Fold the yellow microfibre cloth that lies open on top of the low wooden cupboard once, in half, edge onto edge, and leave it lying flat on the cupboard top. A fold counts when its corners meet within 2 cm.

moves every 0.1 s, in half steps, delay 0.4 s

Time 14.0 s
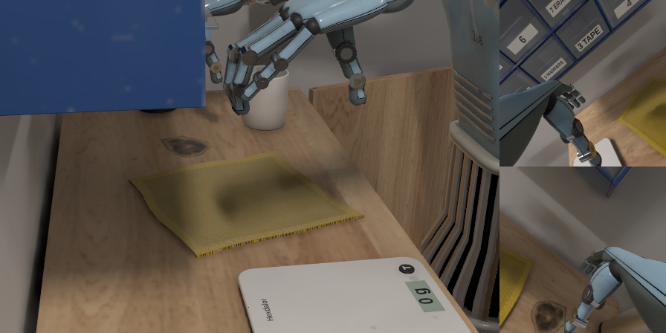C524 R471591545500600500402500483108t516523626i525655627m507655627r489656622l472656603e514567625 L514567453500600500599500517108t516477626i525345627m507345627r489344622l472344603e599572431

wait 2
R500502500e504498502 Le504500502
Re507494503 L500502500e507498503
Re509490504 Le509496504
Re511488505 Le511494505
Re514484504 Le514492508
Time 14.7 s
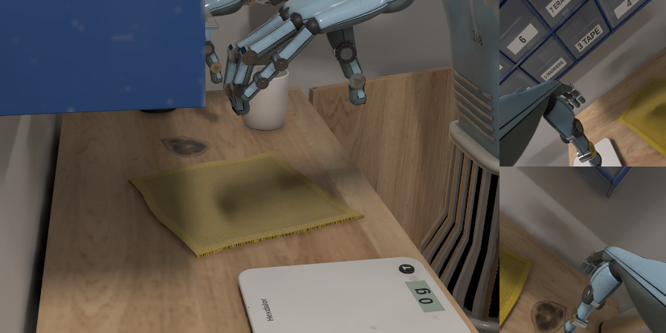C524 R471591545500600500402500483108t516523626i525655627m507655627r489656622l472656603e514567625 L514567453500600500599500517108t516477626i525345627m507345627r489344622l472344603e599572431

R502502501e516482504 Le516490509
Re517480505 Le518488510
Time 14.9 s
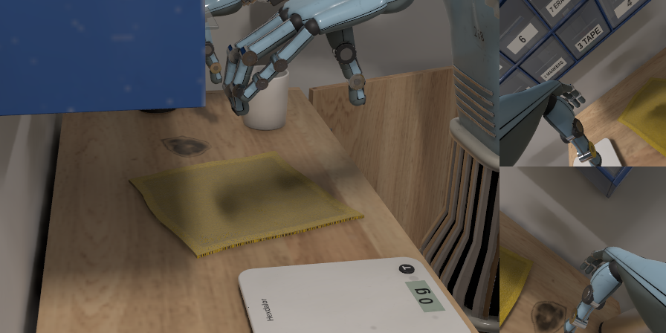C524 R471591545500600500402500483108t516523626i525655627m507655627r489656622l472656603e515567625 L514567453500600500599500517108t516477626i525345627m507345627r489344622l472344603e599572431

Re518480503 Le519488510
Re518478503 Le519486510
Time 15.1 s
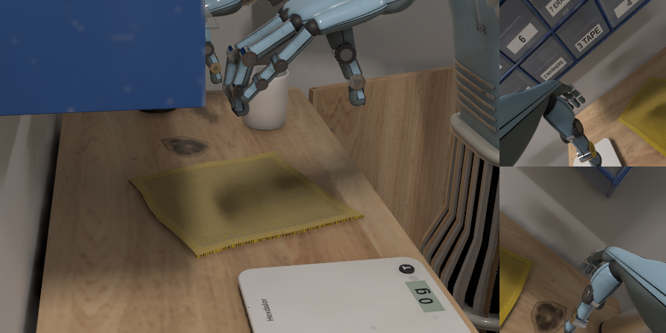C524 R471591545500600500402500483108t516523626i525655627m507655627r489656622l472656603e516565625 L514567453500600500599500517108t516477626i525345627m507345627r489344622l472344603e601571432

Re518478503 Le519486510
Re516478503 Le519486512
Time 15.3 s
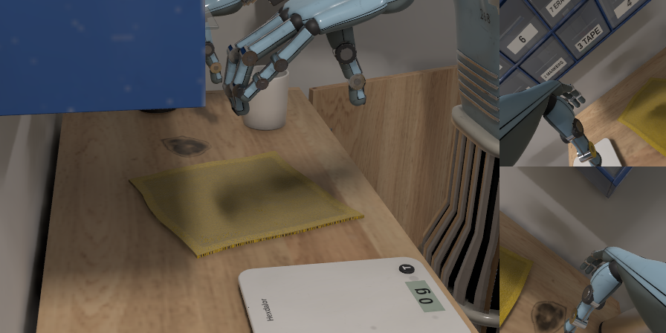C524 R471592545500600500401500483108t516523626i525655627m507655627r489656622l472656603e518563626 L514567453500600500599500517108t516477626i525345627m507345627r489344622l472344603e602570433

Re516478503 Le519484512
Re517478501 Le519484512
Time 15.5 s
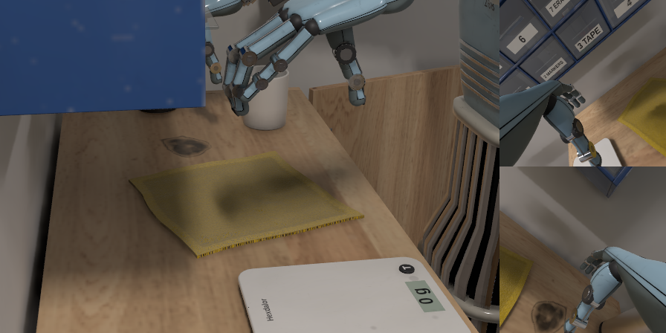C524 R471592545500600500402500483108t516523626i525655627m507655627r489656622l472656603e520561626 L514567453500600500599500517108t516477626i525345627m507345627r489344622l472344603e604568434

R500498500e515478500 L502500501e517484511
Re513482501 L502498501e513488510
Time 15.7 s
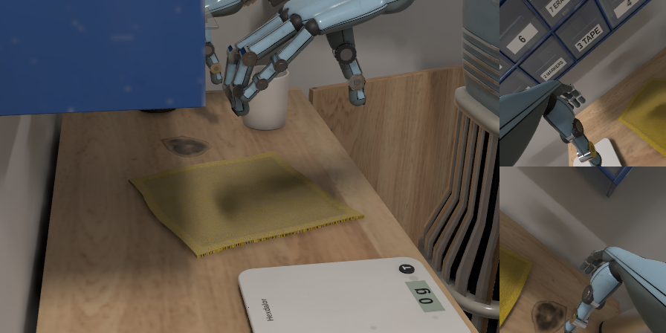C524 R471592545500600500402500483108t516523626i525655627m507655627r489656622l472656603e522558626 L514567453500600500599500517108t516477626i525345627m507345627r489344622l472344603e606567435

R502498501e508486501 Le510490507
R502498501e506488501 Le507490505
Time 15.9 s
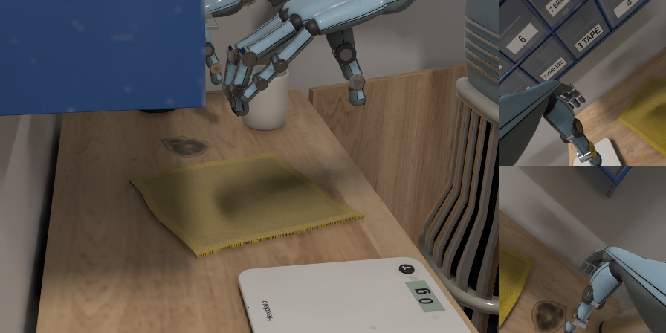C524 R471592545500600500402500483108t516523626i525655627m507655627r489656622l472656603e523556626 L514567453500600500599500517108t516477626i525345627m507345627r489344622l472344603e608565436

Re504492500
R500496500
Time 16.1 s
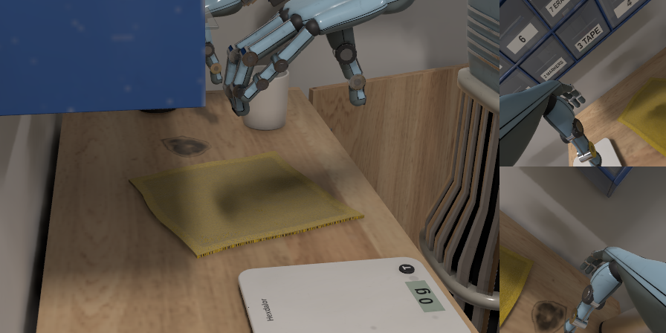C524 R471592545500600500402500483108t516523626i525655627m507655627r489656622l472656603e525553626 L514567453500600500599500517108t516477626i525345627m507345627r489344622l472344603e610563437

hold
hold
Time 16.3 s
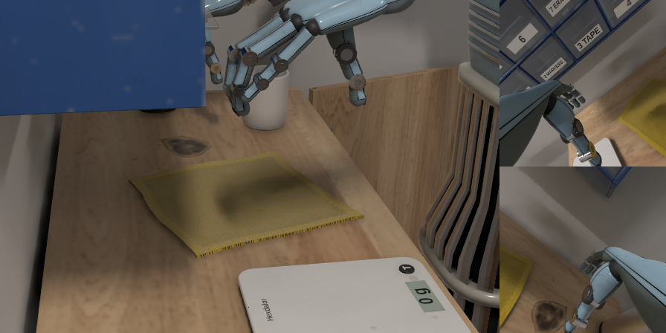C524 R472592545500600500402500483108t516523626i525655627m507655627r489656622l472656603e526552626 L514567453500600500599500517108t516477626i525345627m507345627r489344622l472344603e611562438

hold
hold
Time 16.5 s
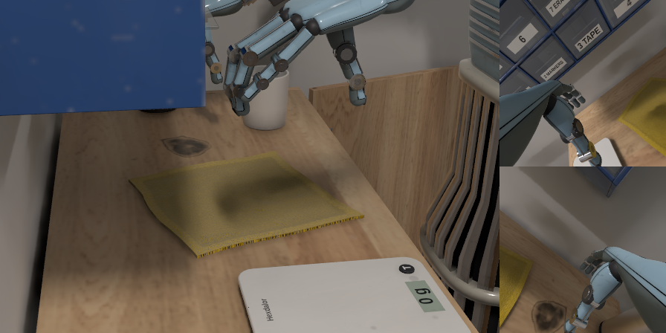C524 R472592545500600500401500483108t516523626i525655627m507655627r489656622l472656603e527551626 L514567453500600500599500517108t516477626i525345627m507345627r489344622l472344603e612561439

hold
R498500484500494500500t500508501i500488500m500488500r500488500l501494503 L491514507500498500500t500492501i500512500m500512500r500512500l500506503
R498500464500488500500t500510502l500491503 L479534513500496500500t500490502l500509503
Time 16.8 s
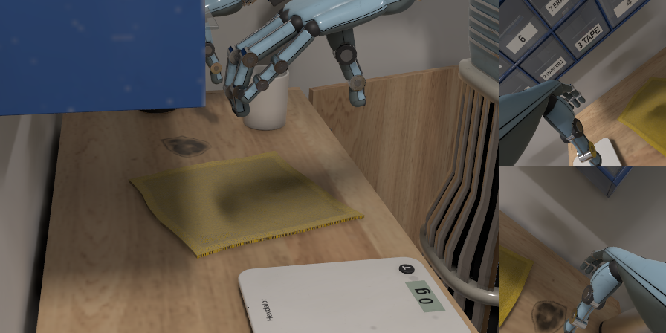C524 R471591545500600500401500483108t516523626i525655627m507655627r489656622l472656603e527551626 L514567453500600500599500517108t516477626i525345627m507345627r489344622l472344603e612561439

R495502446500484500500t500511500i500488500m500488500r500488500l500488502 L469554517500494500500t500489500i500512500m500512500r500512500l500512502
R494504432500480500500t500512500i500488500m500488500r500488500l500488500 L460566522500492500500t500489500i500512500m500512500r500512500l500512500
R493512423500476500500t500511500i500488500m500488500r500488500l500489499 L452574527499492502500t500489500i500512500m500512500r500512500l500511499
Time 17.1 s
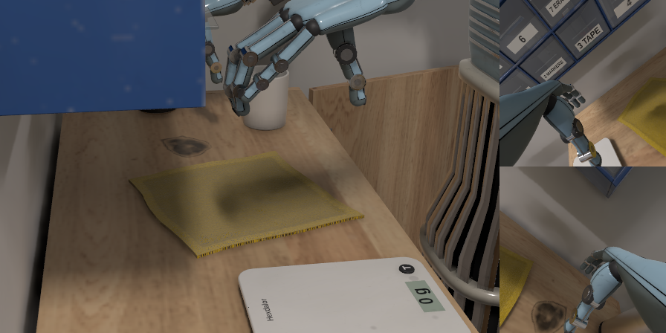C524 R471591545500600500401500483108t516523626i525655627m507655627r489656622l472656603e527550626 L514567453500600500599500517108t516477626i525345627m507345627r489344622l472344603e612561439

R491518418499472502500t500507500i500488500m500488500r500488500l500489499e491498449 L445580531499492502500t500493500i500512500m500512500r500512500l500511499
R493532419499472502500i500488500m500488500r500488500l500489500e495502450 L445582531499492502500i500512500m500512500r500512500l500511499
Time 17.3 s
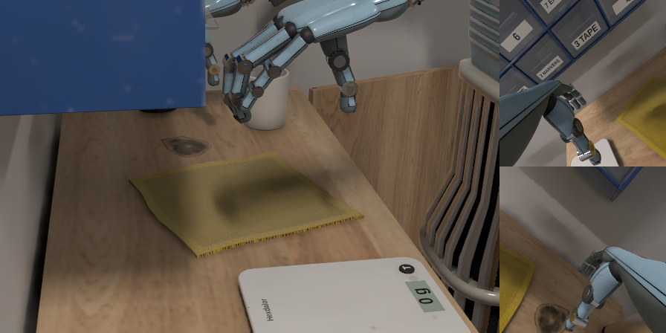C524 R471591541500600500402500478100t516529627i525645627m506646627r489646623l473649606e526551624 L512571454500600500598500519100t516471627i525355627m506354627r489354622l472351607e611563440

R494540428497474501500t500504499i500488500m500488500r500488500l500488500 L450582531499490502500t500496499i500512500m500512500r500512500l500512500
R497550446497476501500t500509500i500495500m500495500r500495500l500495500 L460578527500492500500t500491500i500505500m500505500r500505500l500505500
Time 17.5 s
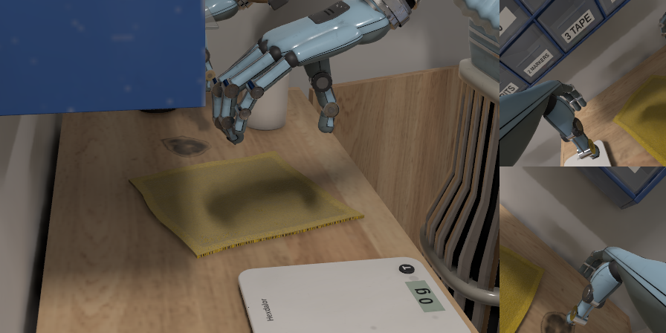C524 R470592534501600500404501471087t516536627i525639627m506639627r489640622l473641607e525551619 L507578457501600500598499522087t516464627i525361627m506361627r489360622l472359607e608567442

R497552466499480502500t500512500i500495500m500495500r500495500l500495500 L467566521499494502500t500488500i500505500m500505500r500505500l500505500
R498544484499484502500t500511500 L479552513499494502500t500488500l500502500
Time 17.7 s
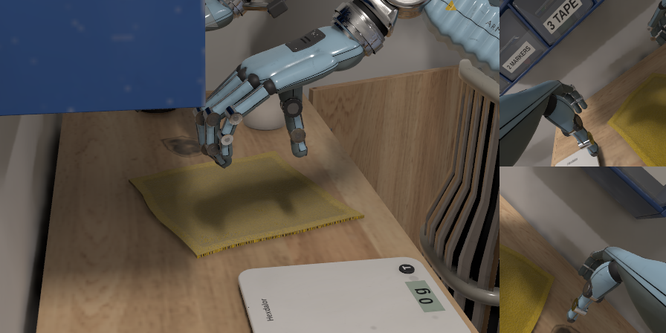C524 R469594525501600501408501461075t516540629i525631627m506631627r489632622l473634606e523551614 L501587460500600500597500525074t516460629i525369627m506369627r489368622l472366606e604571446

R501532494498490499500t500508500i500499500m500499500 L488536508i500501500m500501500
R502518501498496499500t500503500i500496500m500497500 L497518503t500497500i500504500m500503500
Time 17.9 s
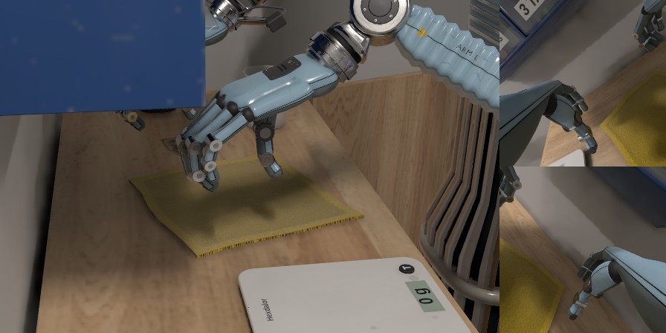C524 R468599517500600501412501452064t516543628i525623627m506623627r489624622l473626606e523552608 L496596463500600500596500528064t516457628i525377627m506377627r489376622l472374606e600576451

R501506503499498502500t500504500i500499500m500499500 L500506500t500496500i500501500m500501500
Rt500501500 Lt500496499
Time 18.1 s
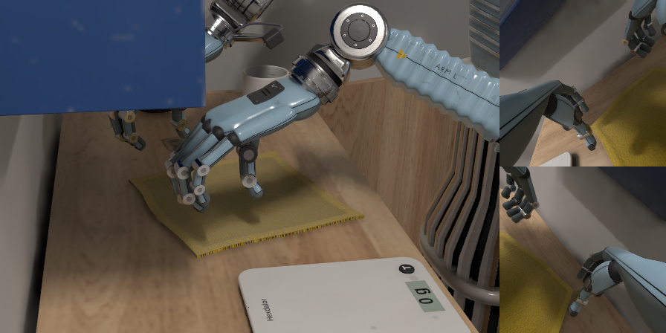C524 R468604512500600501416500445055t516549628i525621627m506621627r489621622l473624606e524553605 L492604465500600500595500531055t516451628i525379627m506379627r489379622l472377606e598580455

R500498500500500500500t500506500i500496500m500498500 Lt500495500i500503500m500502500
Rt500503499i500501500m500501500 Lt500498500i500499500m501500500
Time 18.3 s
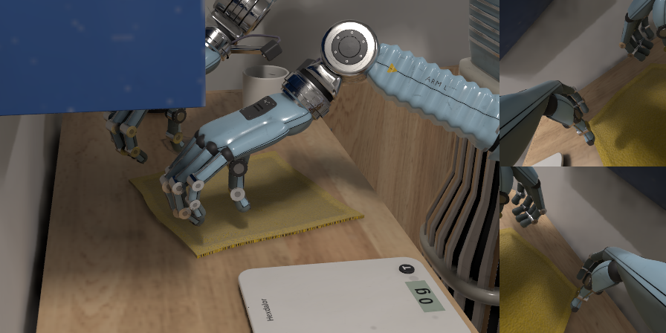C524 R468608512500600500419500442047t516555628i525619627m506619627r489619622l473621606e524555605 L491608466500600500595500532047t516445628i525381627m506381627r489381622l472378606e597581457

Rt500503500i500498500m500499500 Li500499500m500499500
R498502499t500500499i500503500m500501500 L500502500m500499500
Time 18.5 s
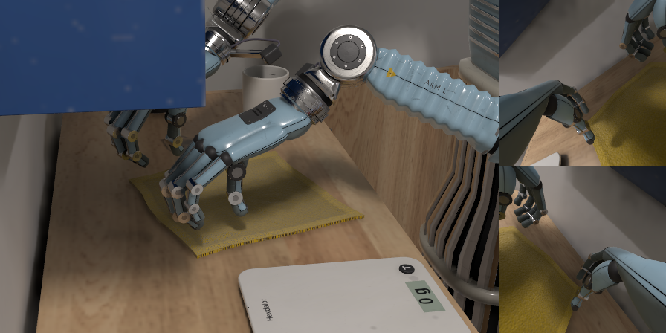C524 R468609512500600500419500441044t516557628i525617627m506618627r489619622l473621606e525555605 L490609466500600500595500532044t516443628i525383627m506382627r489381622l472378606e597582458

R491514496 L491514496
R482526492t500499500i500502500 L482526490
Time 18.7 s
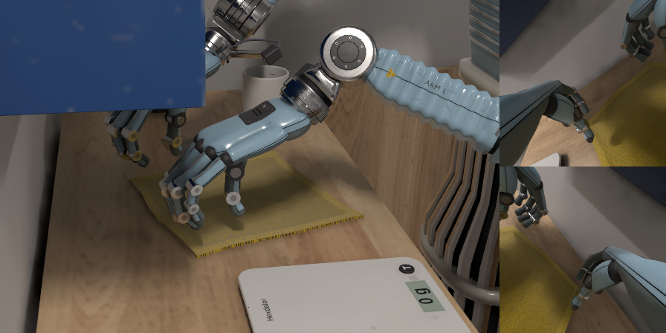C524 R468609512500600500419500441042t516559628i525616627m506617627r489619622l473621606e525555605 L490609466500600500595500532041t516440627i525383627m506383627r489381622l472378606e597582458

R474532489 L477530488
R475526487 L475526487
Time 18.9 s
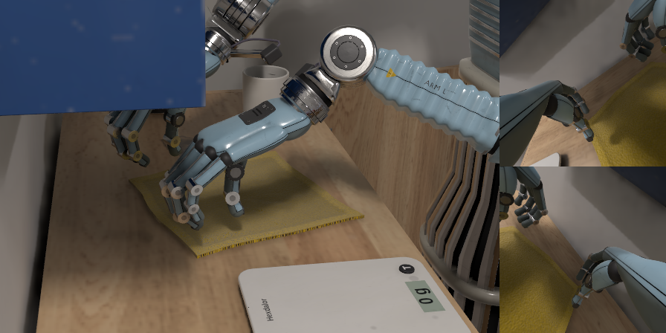C524 R468609512500600500419500441040t516561627i525616627m506617627r489619622l473621606e525555605 L490609466500600500595500532040t516439628i525383627m507383627r489381622l472378606e597582458

R481518490 L481518490
R488512493 L488512493
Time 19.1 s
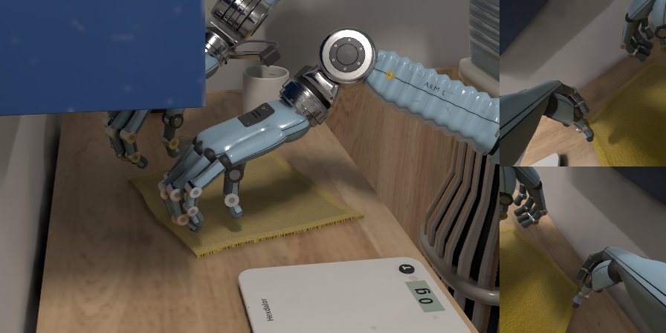C524 R467610511500600500419500441040t516561627i525617627m506618627r489619622l473621606e525556604 L490610466500600500595500532040t516439628i525383627m507382627r489381622l472378606e597582458

R494506498 L495506496500498500500
hold
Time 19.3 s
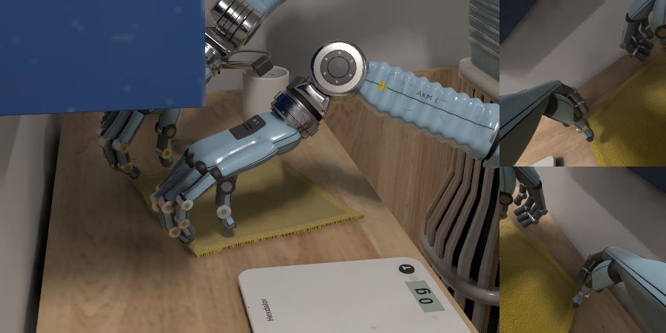C524 R464614510500600500419500441041t516561627i525618627m506618627r489619622l473621606e525557601 L487614465500600500595500532040t516439628i525383627m507382627r489381622l472378606e596582459

hold
Rt500504499i500495500m500495500r500495500l500495500 Lt500497499i500505500m500505500r500505500l500505500
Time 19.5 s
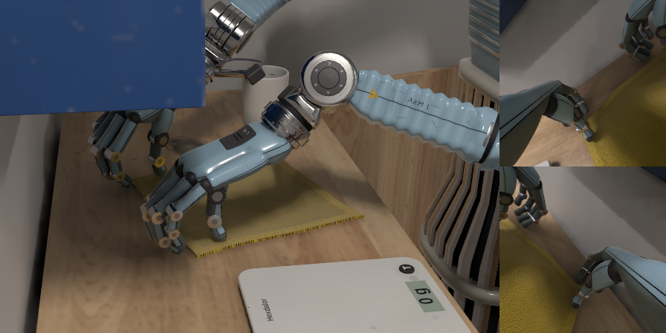C524 R462616509500600500419500441041t516560627i525618627m506618627r489619622l473621606e525557598 L485616463500600500595500532040t516439628i525383627m507382627r489381622l472378606e594582460

R502502501 L502500501
R503502503t500505499i500495500m500495500r500495500l500495500 L504500502t500496499i500505500m500505500r500505500l500505500
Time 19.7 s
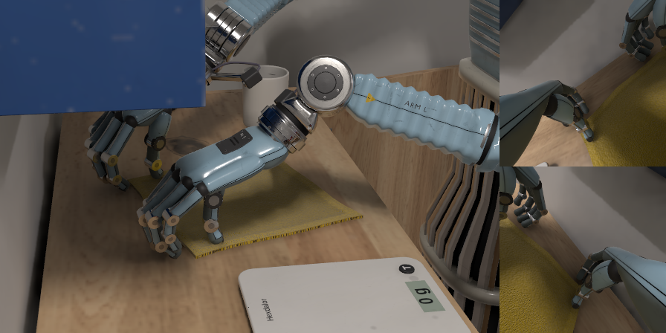C524 R461617508500600500419500441041t516560627i525618627m506618627r489619622l473621606e526557597 L484617463500600500595500532040t516440628i525383627m507382627r489381622l472378606e593582460

Rt500505499i500495500m500495500r500495500l500495500 L504500502t500495499i500505500m500505500r500505500l500505500
Rt500505502i500495500m500495500r500495500l500495500 L504500502t500495500i500505500m500505500r500505500l500505500
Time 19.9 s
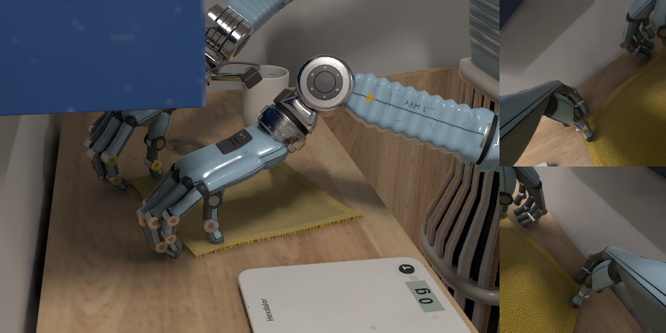C524 R461617508500600500419500441041t516560627i525618627m506618627r489619622l473621606e526557597 L484617463500600500595500533040t516440628i525383627m507382627r489381622l472379606e593582460

R502500501t500505500i500495500m500495500r500495500l500495500 Lt500495502i500505500m500505500r500505500l500505500
R504500502t500506499i500495500m500495500r500495500l500495500 L502500501t500495500i500505500m500505500r500505500l500505500
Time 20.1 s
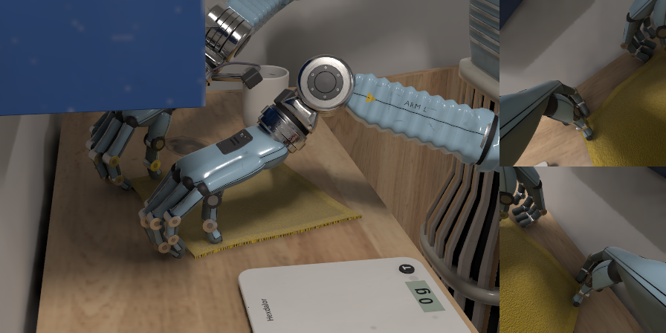C524 R461617508500600500419500441033t516564627i525613627m506613627r489614622l473617606e526557597 L484617463500600500595500533033t516437627i525387627m507386627r489386622l472383606e593582460

Ri500495500m500495500r500495500l500495500 L504500502t500495499i500505500m500505500r500505500l500505500
R501502503i500495500m500495500r500495500l500495500 Li500505500m500505500r500505500l500505500
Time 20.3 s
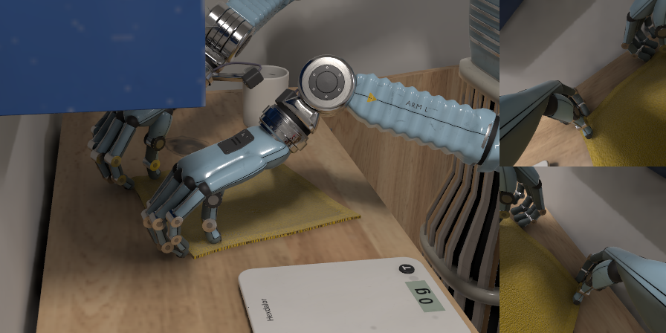C524 R461617509500600500419500441027t516567626i525611627m506611627r489612622l473614606e526557598 L484617463500600500595500533028t516434626i525390627m507389627r489388622l472386606e594583460

R503500503i500495500m500495500r500495500l500495500 L504500502i500505500m500505500r500505500l500505500
Ri500495500m500495500r500495500l500495500 Li500505500m500505500r500505500l500505500
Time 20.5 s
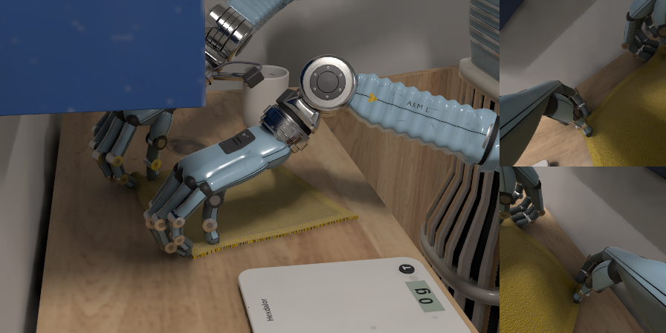C524 R462617509500600500419500441021t516570628i525608627m506608627r489609622l472611606e526557598 L485617463500600500595500533021t517430628i525393627m507392627r489391622l472389606e594583460

R502502501t500505500i500495500m500495500r500495500l500495500 L502500501i500505500m500505500r500505500l500505500
R502502501t500505500i500495500m500495500r500495500l500495500 L502500501t499498500i500505500m500505500r500505500l500505500
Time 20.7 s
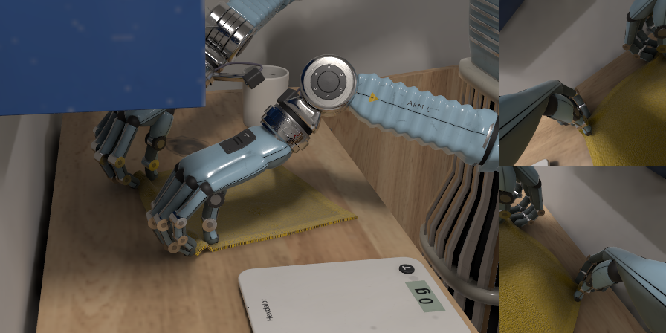C524 R462617509500600500419500441015t516573626i525604628m506604627r489605623l472607606e526558598 L485617463500600500595500533015t516428627i525396627m507396627r489395623l472392606e594583460

R503500503t500504500i500495500m500495500r500495500l500495500 L504500502t500495500i500505500m500505500r500505500l500505500
R503502503t500495501i500495500m500495500r500495500l500495500 Li500505500m500505500r500505500l501505500
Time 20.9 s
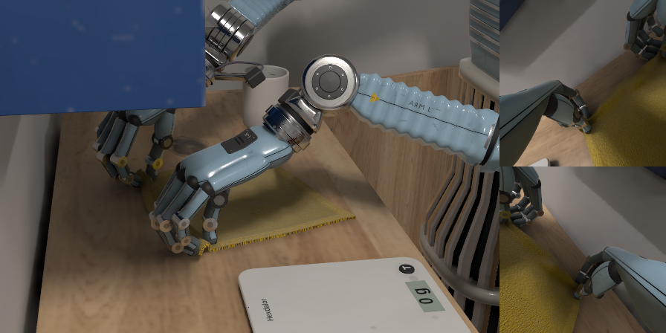C524 R462617509500600500419500441010t517575626i525601628m506601627r489602623l472604606e526558599 L485617464500600500595500533009t517425627i525399627m507399627r489398623l472396606e595583460

R503500503t500493501i500494500m500494500r500495500l500495500 L502498501t500500499i500506500m500506500r500505500l501506500
R505486504i500494499m500494499r500495500l500496500 L506484502t500501499i500506499m500506499r500505500
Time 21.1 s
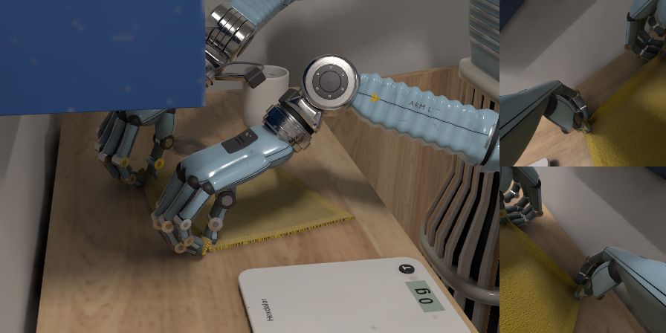C524 R462617509500600500419500441006t516576627i525598628m506598627r489599623l472601606e526558599 L486617464500600500595500533007t517426626i525402627m507402627r489401623l472399606e595583460

R507468505t500508498i499498499m500499499e489482515 L507468503t500492498i499503499m500502499l500503500
R510456507t501518495i498496498m500499498e488476519 L511456505t501484495i498505497m499502498
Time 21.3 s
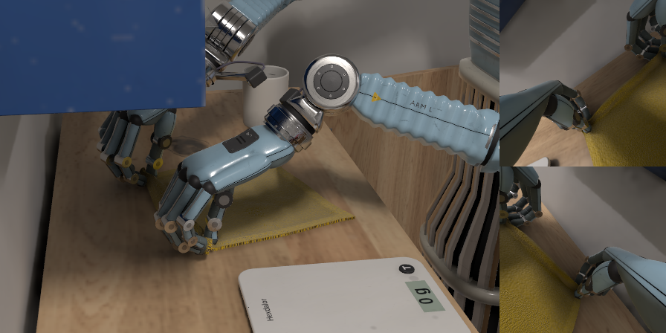C524 R463617509500600500419500441003t516577627i525597628m506597628r489596623l472598606e526558599 L486617464500600500595500533003t516424627i525404628m507404628r489404623l472402606e595583460

R513456510t501523492i497493496m500497497 L515456506t501478492i497508496m499504497
R515464511t502522492i498490496 L517464507t502478491i497511495m499506497
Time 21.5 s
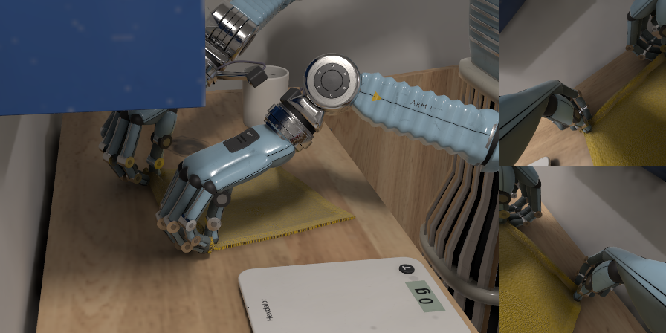C524 R463616510500600500419500441005t516571628i525593628m506593628r489593622l472595606e526558600 L486616464500600500595500533002t516425627i526407628m507407628r489407622l473406606e595583460

R513476510m499494498 L517476507i497511496
R507488505
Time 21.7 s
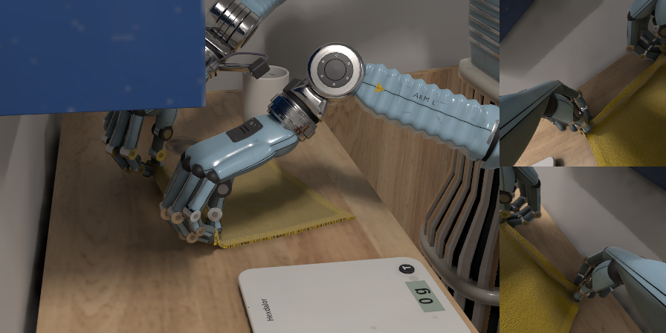C524 R464612510500600500419500441003t516574627i525592628m507593628r489590622l472593606e525556601 L487612464500600500595500533001t516424627i525407628m507407628r489410622l473407606e595583459

Ri497489496 L503496499
Rt502519492m500493498 Li498512496
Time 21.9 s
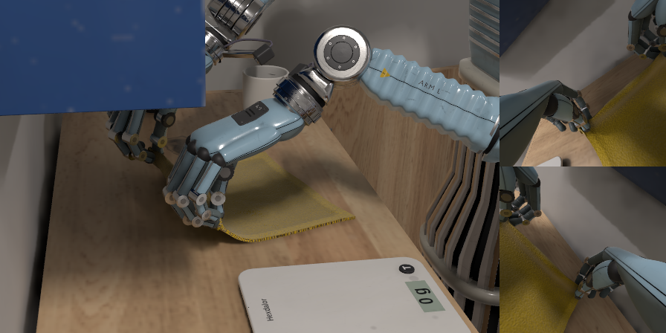C524 R466608511500600500419500441000t516577626i524594627m507595627r489590622l472593606e524554604 L489607465500600500595500533000t516421625i525406627m506406627r489410622l472407606e596581458

Ri496487496m500491498
R503498503t502520491 L504498502
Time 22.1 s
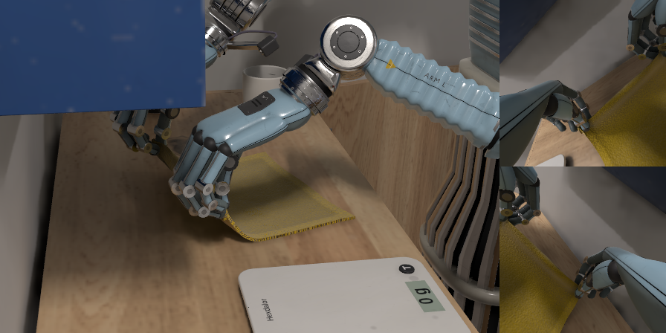C524 R467606512500600500419500441000t516579626i526594627m507595627r489590622l472593606e524553606 L490605466500600500595500533000t516421625i524406627m506406627r489410622l472407606e596581457

R512490507 L512490507
R522482514 L525482513500502500500
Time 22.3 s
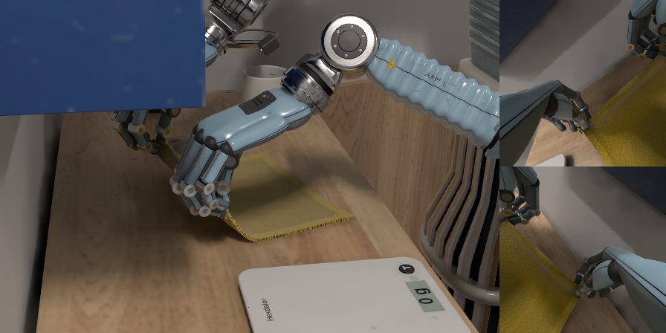C524 R467605512500600500419500441000t516579626i526594627m506595627r489590622l472593606e524553606 L490605466500600500595500533000t515421625i524406627m506406627r489410622l472407606e596581457

R536480522 L540478519
R547482528 L552482526500502500500
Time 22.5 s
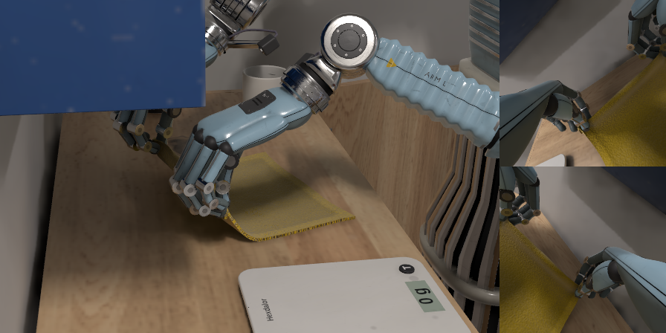C524 R467605512500600500419500441000t516579627i525594627m507594627r489590622l472593606e524553606 L490605466500600500595500533000t516421625i525406627m506406627r489410622l472407606e596581457

R555490534 L560488532
R561500537e512506549 L566498534500502500500
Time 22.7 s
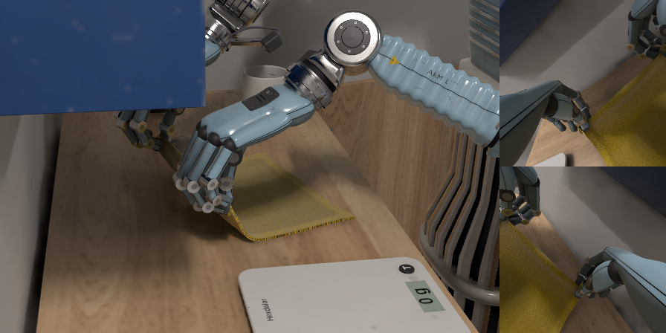C524 R469604513500600500419500441000t515578627i524594627m507594627r489590622l472593606e524553607 L492604467500600500595500533000t516421625i525406627m506406627r489410622l472407606e597581457

R562510537e515510546 L567510537501504498500
R561520537e519516543 L566520534
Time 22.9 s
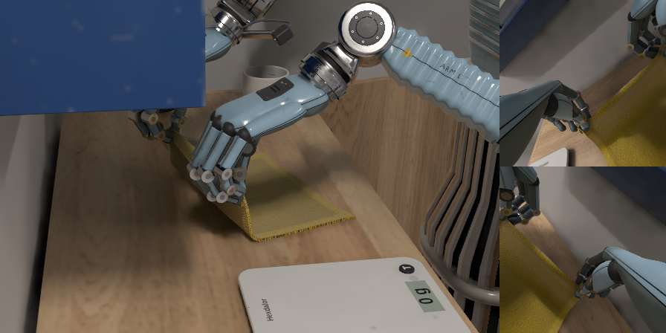C524 R473602515500600500419500441000t515578627i524593627m507594627r489590622l472593606e524553610 L497601469499600500595501532000t516421625i525406627m506406627r489410622l472407606e600581456

R553530533 L560532532501504498500
R546536530 L552538526
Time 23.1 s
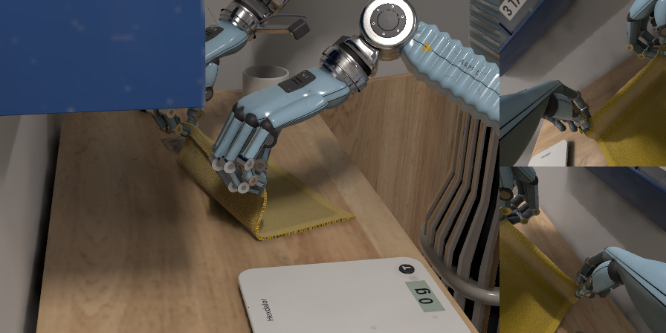C524 R479601519499600500419499441000t515578627i524594627m507594627r489590622l472593606e525554615 L504600473499600500595501531000t516421625i525406627m506406627r489410622l472407606e604582456

R536536524 L540538519
R523534516 L529534514
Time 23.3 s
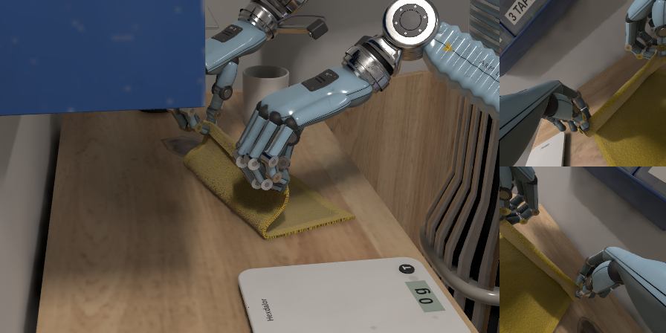C524 R486602523499600499419499441000t515578627i524594627m507594627r489590622l472593606e527555620 L511602477499600500595501530000t516421625i525406627m506406627r489410622l472407606e610583456

R514526513 L519528510499502497500
R509518508 L513520505
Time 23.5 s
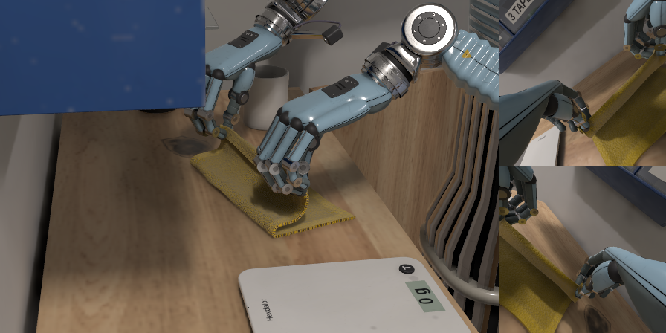C524 R492606526499600500419499441000t515578627i524594627m507594627r489590622l472593606e529558624 L517605480499600500596501529000t516420625i525406627m506406627r489410622l472407606e617585458

L506510501
hold
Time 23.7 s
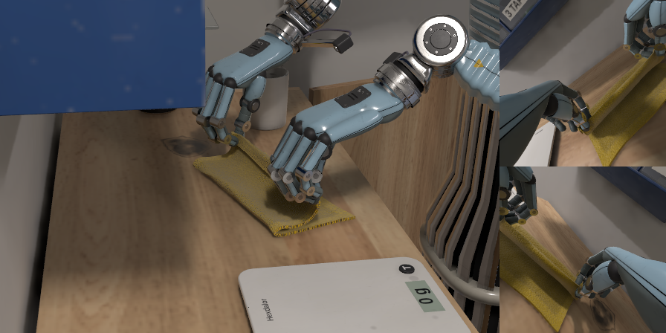C524 R495610528500600499419499441000t515578627i524594627m507594627r489590622l472593606e532561627 L521609482499600500596501529000t516420625i525406627m506406627r489410622l472407606e622586460

R498502504 L501502498500500500500
hold
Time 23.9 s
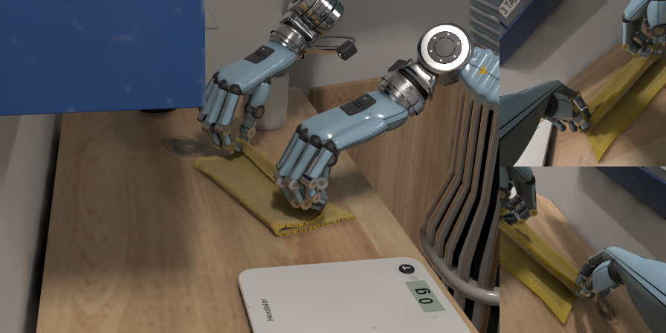C524 R497612529500600500419499441000t515578627i524594627m507594627r489590622l472593606e533562628 L523612483500600500596500528000t516420625i525406627m506406627r489410622l472407606e625587461

Rt502520492 Lt502484495i498511496
R497502503502500496500t502511496i500496499m499500500r500507501l500507501 L501502498502500496500t501492499i499503498m501499500r500493501l499493501
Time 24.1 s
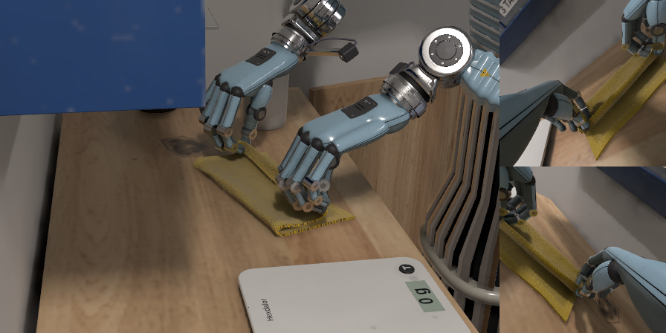C524 R497613529500600500419500441000t515578627i524594627m507594627r489590622l472593606e534563628 L523612483500600500596500528000t516420625i525406627m506406627r489410622l472407606e626587461

R497504503504500495500t501495501i501513501m500514501r500516501l499519501 L500504500502500494500t500508503i500487500m501486501r500484501l499482501
R496502500506500492500t501482501i500520501m500518501r500528500l499526500 L496504498506500492500t500520502i501477500m500482501r500472500l500479502e482492486
R494500498507500488500t500479502i500522500m500523500l501517500 L495502496508500486500t500523502i500478500m500477500l501479499
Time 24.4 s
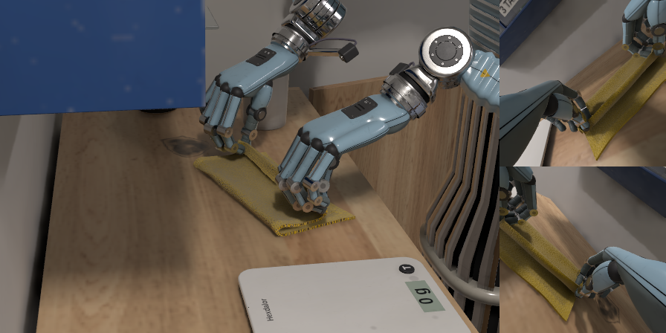C524 R498613529500600500419500441000t515578627i524594627m507594627r489590622l472593606e534563628 L523612483500600500596501528000t516420625i525406627m506406627r489410622l472407606e626587461

R492498494509500484500i500516499m500515499r500514499l501512498 L493500495509500484500t500515500i500486499m500486499r500486499l501487499
R492500494510500482500t500494499i500508499m500508499l501506499 L491498496509500484500t500505500i499495500l500492498
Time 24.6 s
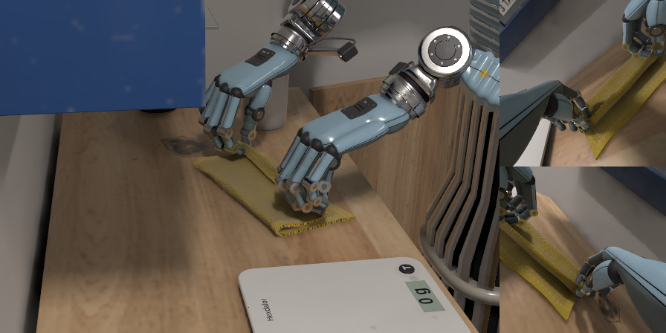C524 R497613529502600500419501441000t516579626i525595627m506596627r489594623l472597607e534563628 L523613483501600501596499528000t516420626i525404627m506404627r489406623l472403607e625587461

R493498495507500483500t500497498i500502500 L491498496509500484500l500496499
R493496495508500486500t500499499 L493498497508500486500t501499498
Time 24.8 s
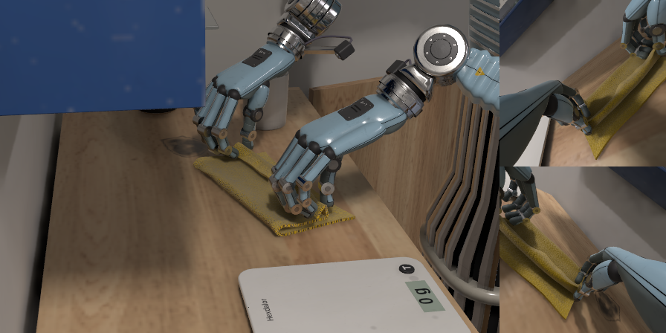C524 R497613529505600503419506441025t516568628i525609628m507609628r489612623l471615608e533562627 L523613483505600503596495528027t516433628i526389628m506390628r489388623l472388608e624586460

R494496498507500490500e487480486 L496496498505500489500t501499498
R500496500503500493500t501502498 L500496500503502493500t500502499i500502499m500501500r500503500l500503500
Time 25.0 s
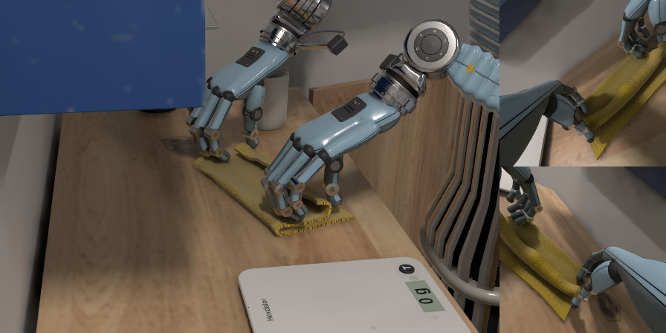C524 R496613529511599506420513442042t516561630i525619627m507620627r489619623l472621607e531559625 L522613482511599506595488528043t516440630i525380627m507380627r489381623l472379607e620585458

R510498507t500500499m500499500 L510498507t500497500i500506499m500504500r500507500l500508500
R521498511i500497500m500498500r500494500l500493500 L519498510501500498500t500492500i500508499m500506500r500507500
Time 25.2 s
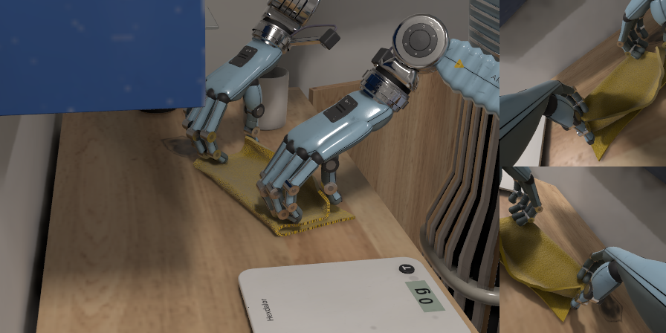C524 R496613529518598509421520442047t516557630i525620627m507621627r489620623l472623606e529557623 L521613482517598509594481527047t516443629i525380628m507380627r489380623l472377606e616584457

R532498518t500505500i500493499m500496500r500493500 L531496515502498496500t499500500i500498500m500499500r500496500l500496500
R536494524m500496500l500494500 L538494518503500493500t500503500i500495501
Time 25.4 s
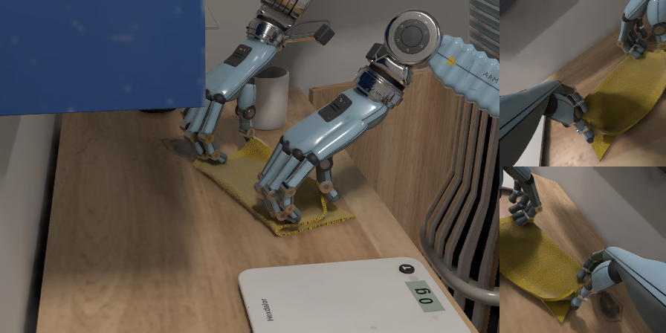C524 R495613528521597511422524443045t516559628i525620628m507621627r489620623l472623606e527555621 L521613482521597511594477527045t516442628i525380628m507380627r489380623l472377606e613583456

R539488525t500499500i500503500m500501500r500505500l500506500 L540488519507500490500r500494500
R537482525m500503500 L536478517508500486500
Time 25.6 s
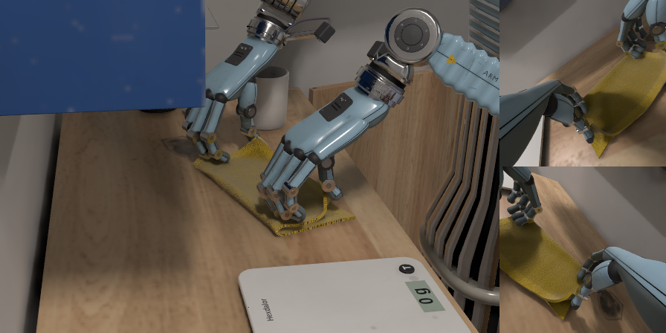C524 R497613529522597512422525443045t516558627i525620628m507620627r489620623l472623606e527555621 L523612483522597511594476526041t516441628i525384627m507382627r489384623l472382606e613583456

R530464521 L530460511509500484500
R519444521i500502500e493464521 L523440501509500484500e459466468
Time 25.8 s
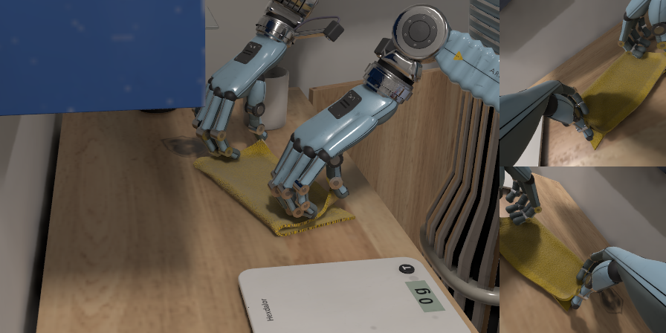C524 R501612531522597511422524443039t516561628i525615627m507618627r489615623l472617606e528555623 L526612485523596512593474526039t516439628i525384627m507382627r489383623l472380606e615583456

R506424522e487448521 L515422489509500484500e453432441
R493414521 L509412480506500485500e457406427
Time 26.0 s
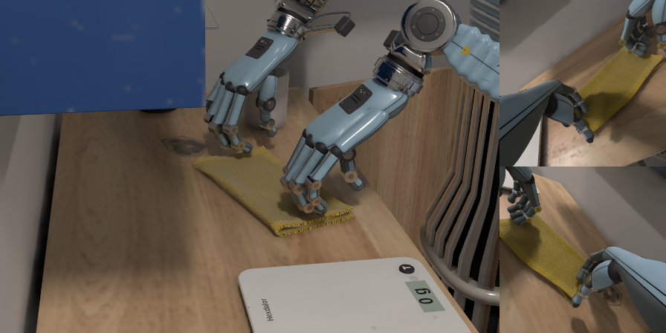C524 R505611534522597511422524443040t516561628i525617627m507618627r489617623l472620607e529555627 L531610487527595515592469526044t516442628i525381628m507380627r489379623l472376606e616583456

R486424518 L505420478505500489500e469402435
R486442513 L502440479503500493500e484416450
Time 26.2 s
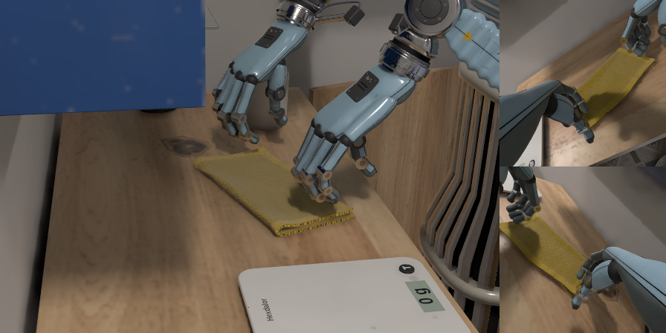C524 R508606537521597511422524443045t516559627i525619627m507620627r489620623l472623607e530554629 L534605488533593518590463525045t516442628i525380628m507380627r489379623l472376606e614582455

R492468508 L499466487e494450473
L498486495503500499500e499482491
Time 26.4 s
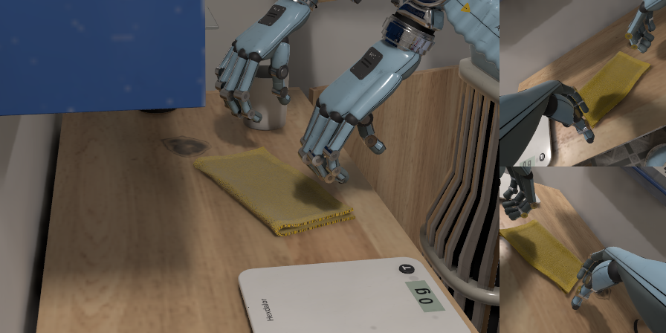C524 R508597539521597511422524443045t516558627i525620627m507620627r489620623l472624606e528549632 L536596486538590521588458523045t516442628i525380628m507380627r489379623l472376606e609576449

L500498500
hold
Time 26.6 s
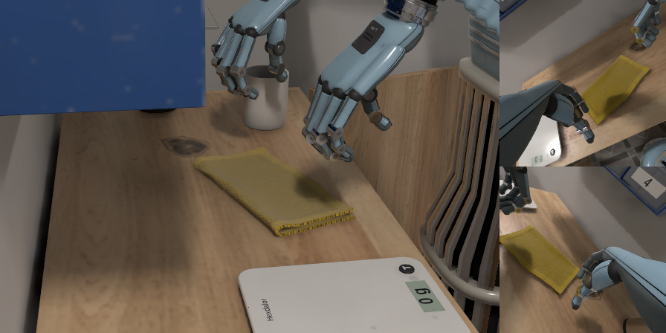C524 R507590541522597511422524443045t516558627i525620627m507620627r489620623l472624606e527543634 L537588484541589522586455523045t516442628i525380628m507380627r489379623l472376606e606565442

hold
hold
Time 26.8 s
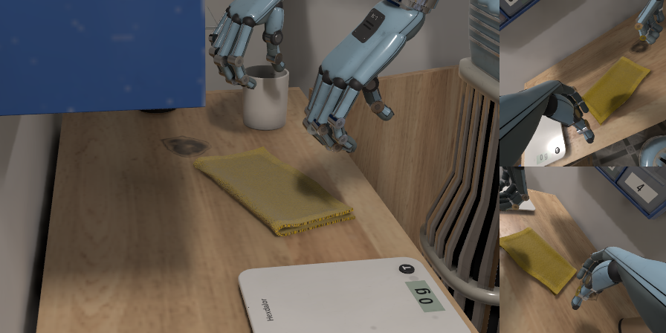C524 R506587542522597512422524443045t516558627i525620627m507620627r489620623l472624606e527541635 L537585483542588522586454522045t516442628i525380628m507380627r489379623l472376606e605559439

hold
hold
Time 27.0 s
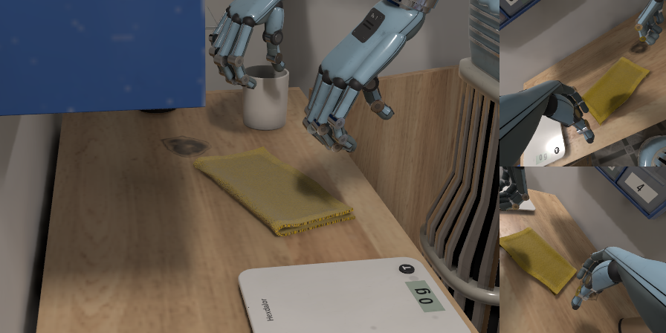C524 R506587542522597512422525443045t516558627i525620627m507620627r489620623l472624606e527540634 L537586483542588523586453522045t516442628i525380628m507380627r489379623l472376606e605559438

hold
hold
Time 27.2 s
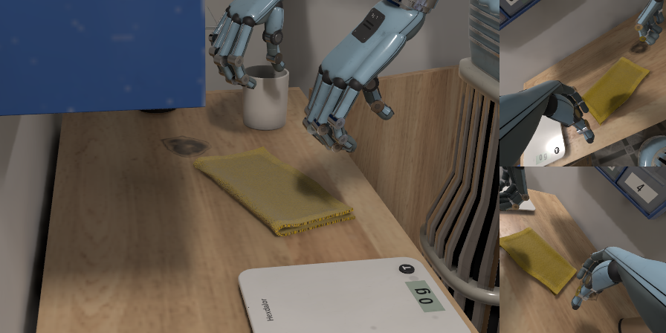C524 R506587541522597512422525443045t516558627i525620627m507620627r489620623l472624606e527540634 L537586483542588523586453522045t516442628i525380628m507380627r489379623l472376606e605559438

hold
hold
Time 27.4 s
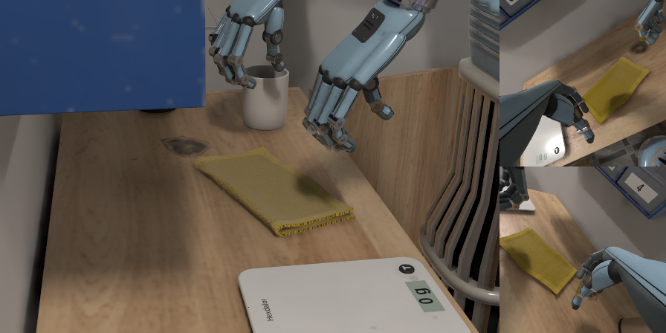C524 R506587541522597512422524443045t516558627i525620627m507620627r489620623l472624606e527540634 L537586483542588523586453522045t516442628i525380628m507380627r489379623l472376606e605559438

hold
hold
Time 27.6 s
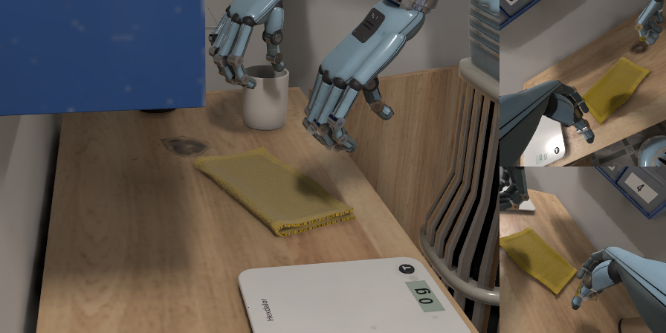C524 R506587541522597512422524443045t516558627i525620627m507620627r489620623l472624606e527540634 L537586483542588523586453522045t516442628i525380628m507380627r489379623l472376606e605559438

done
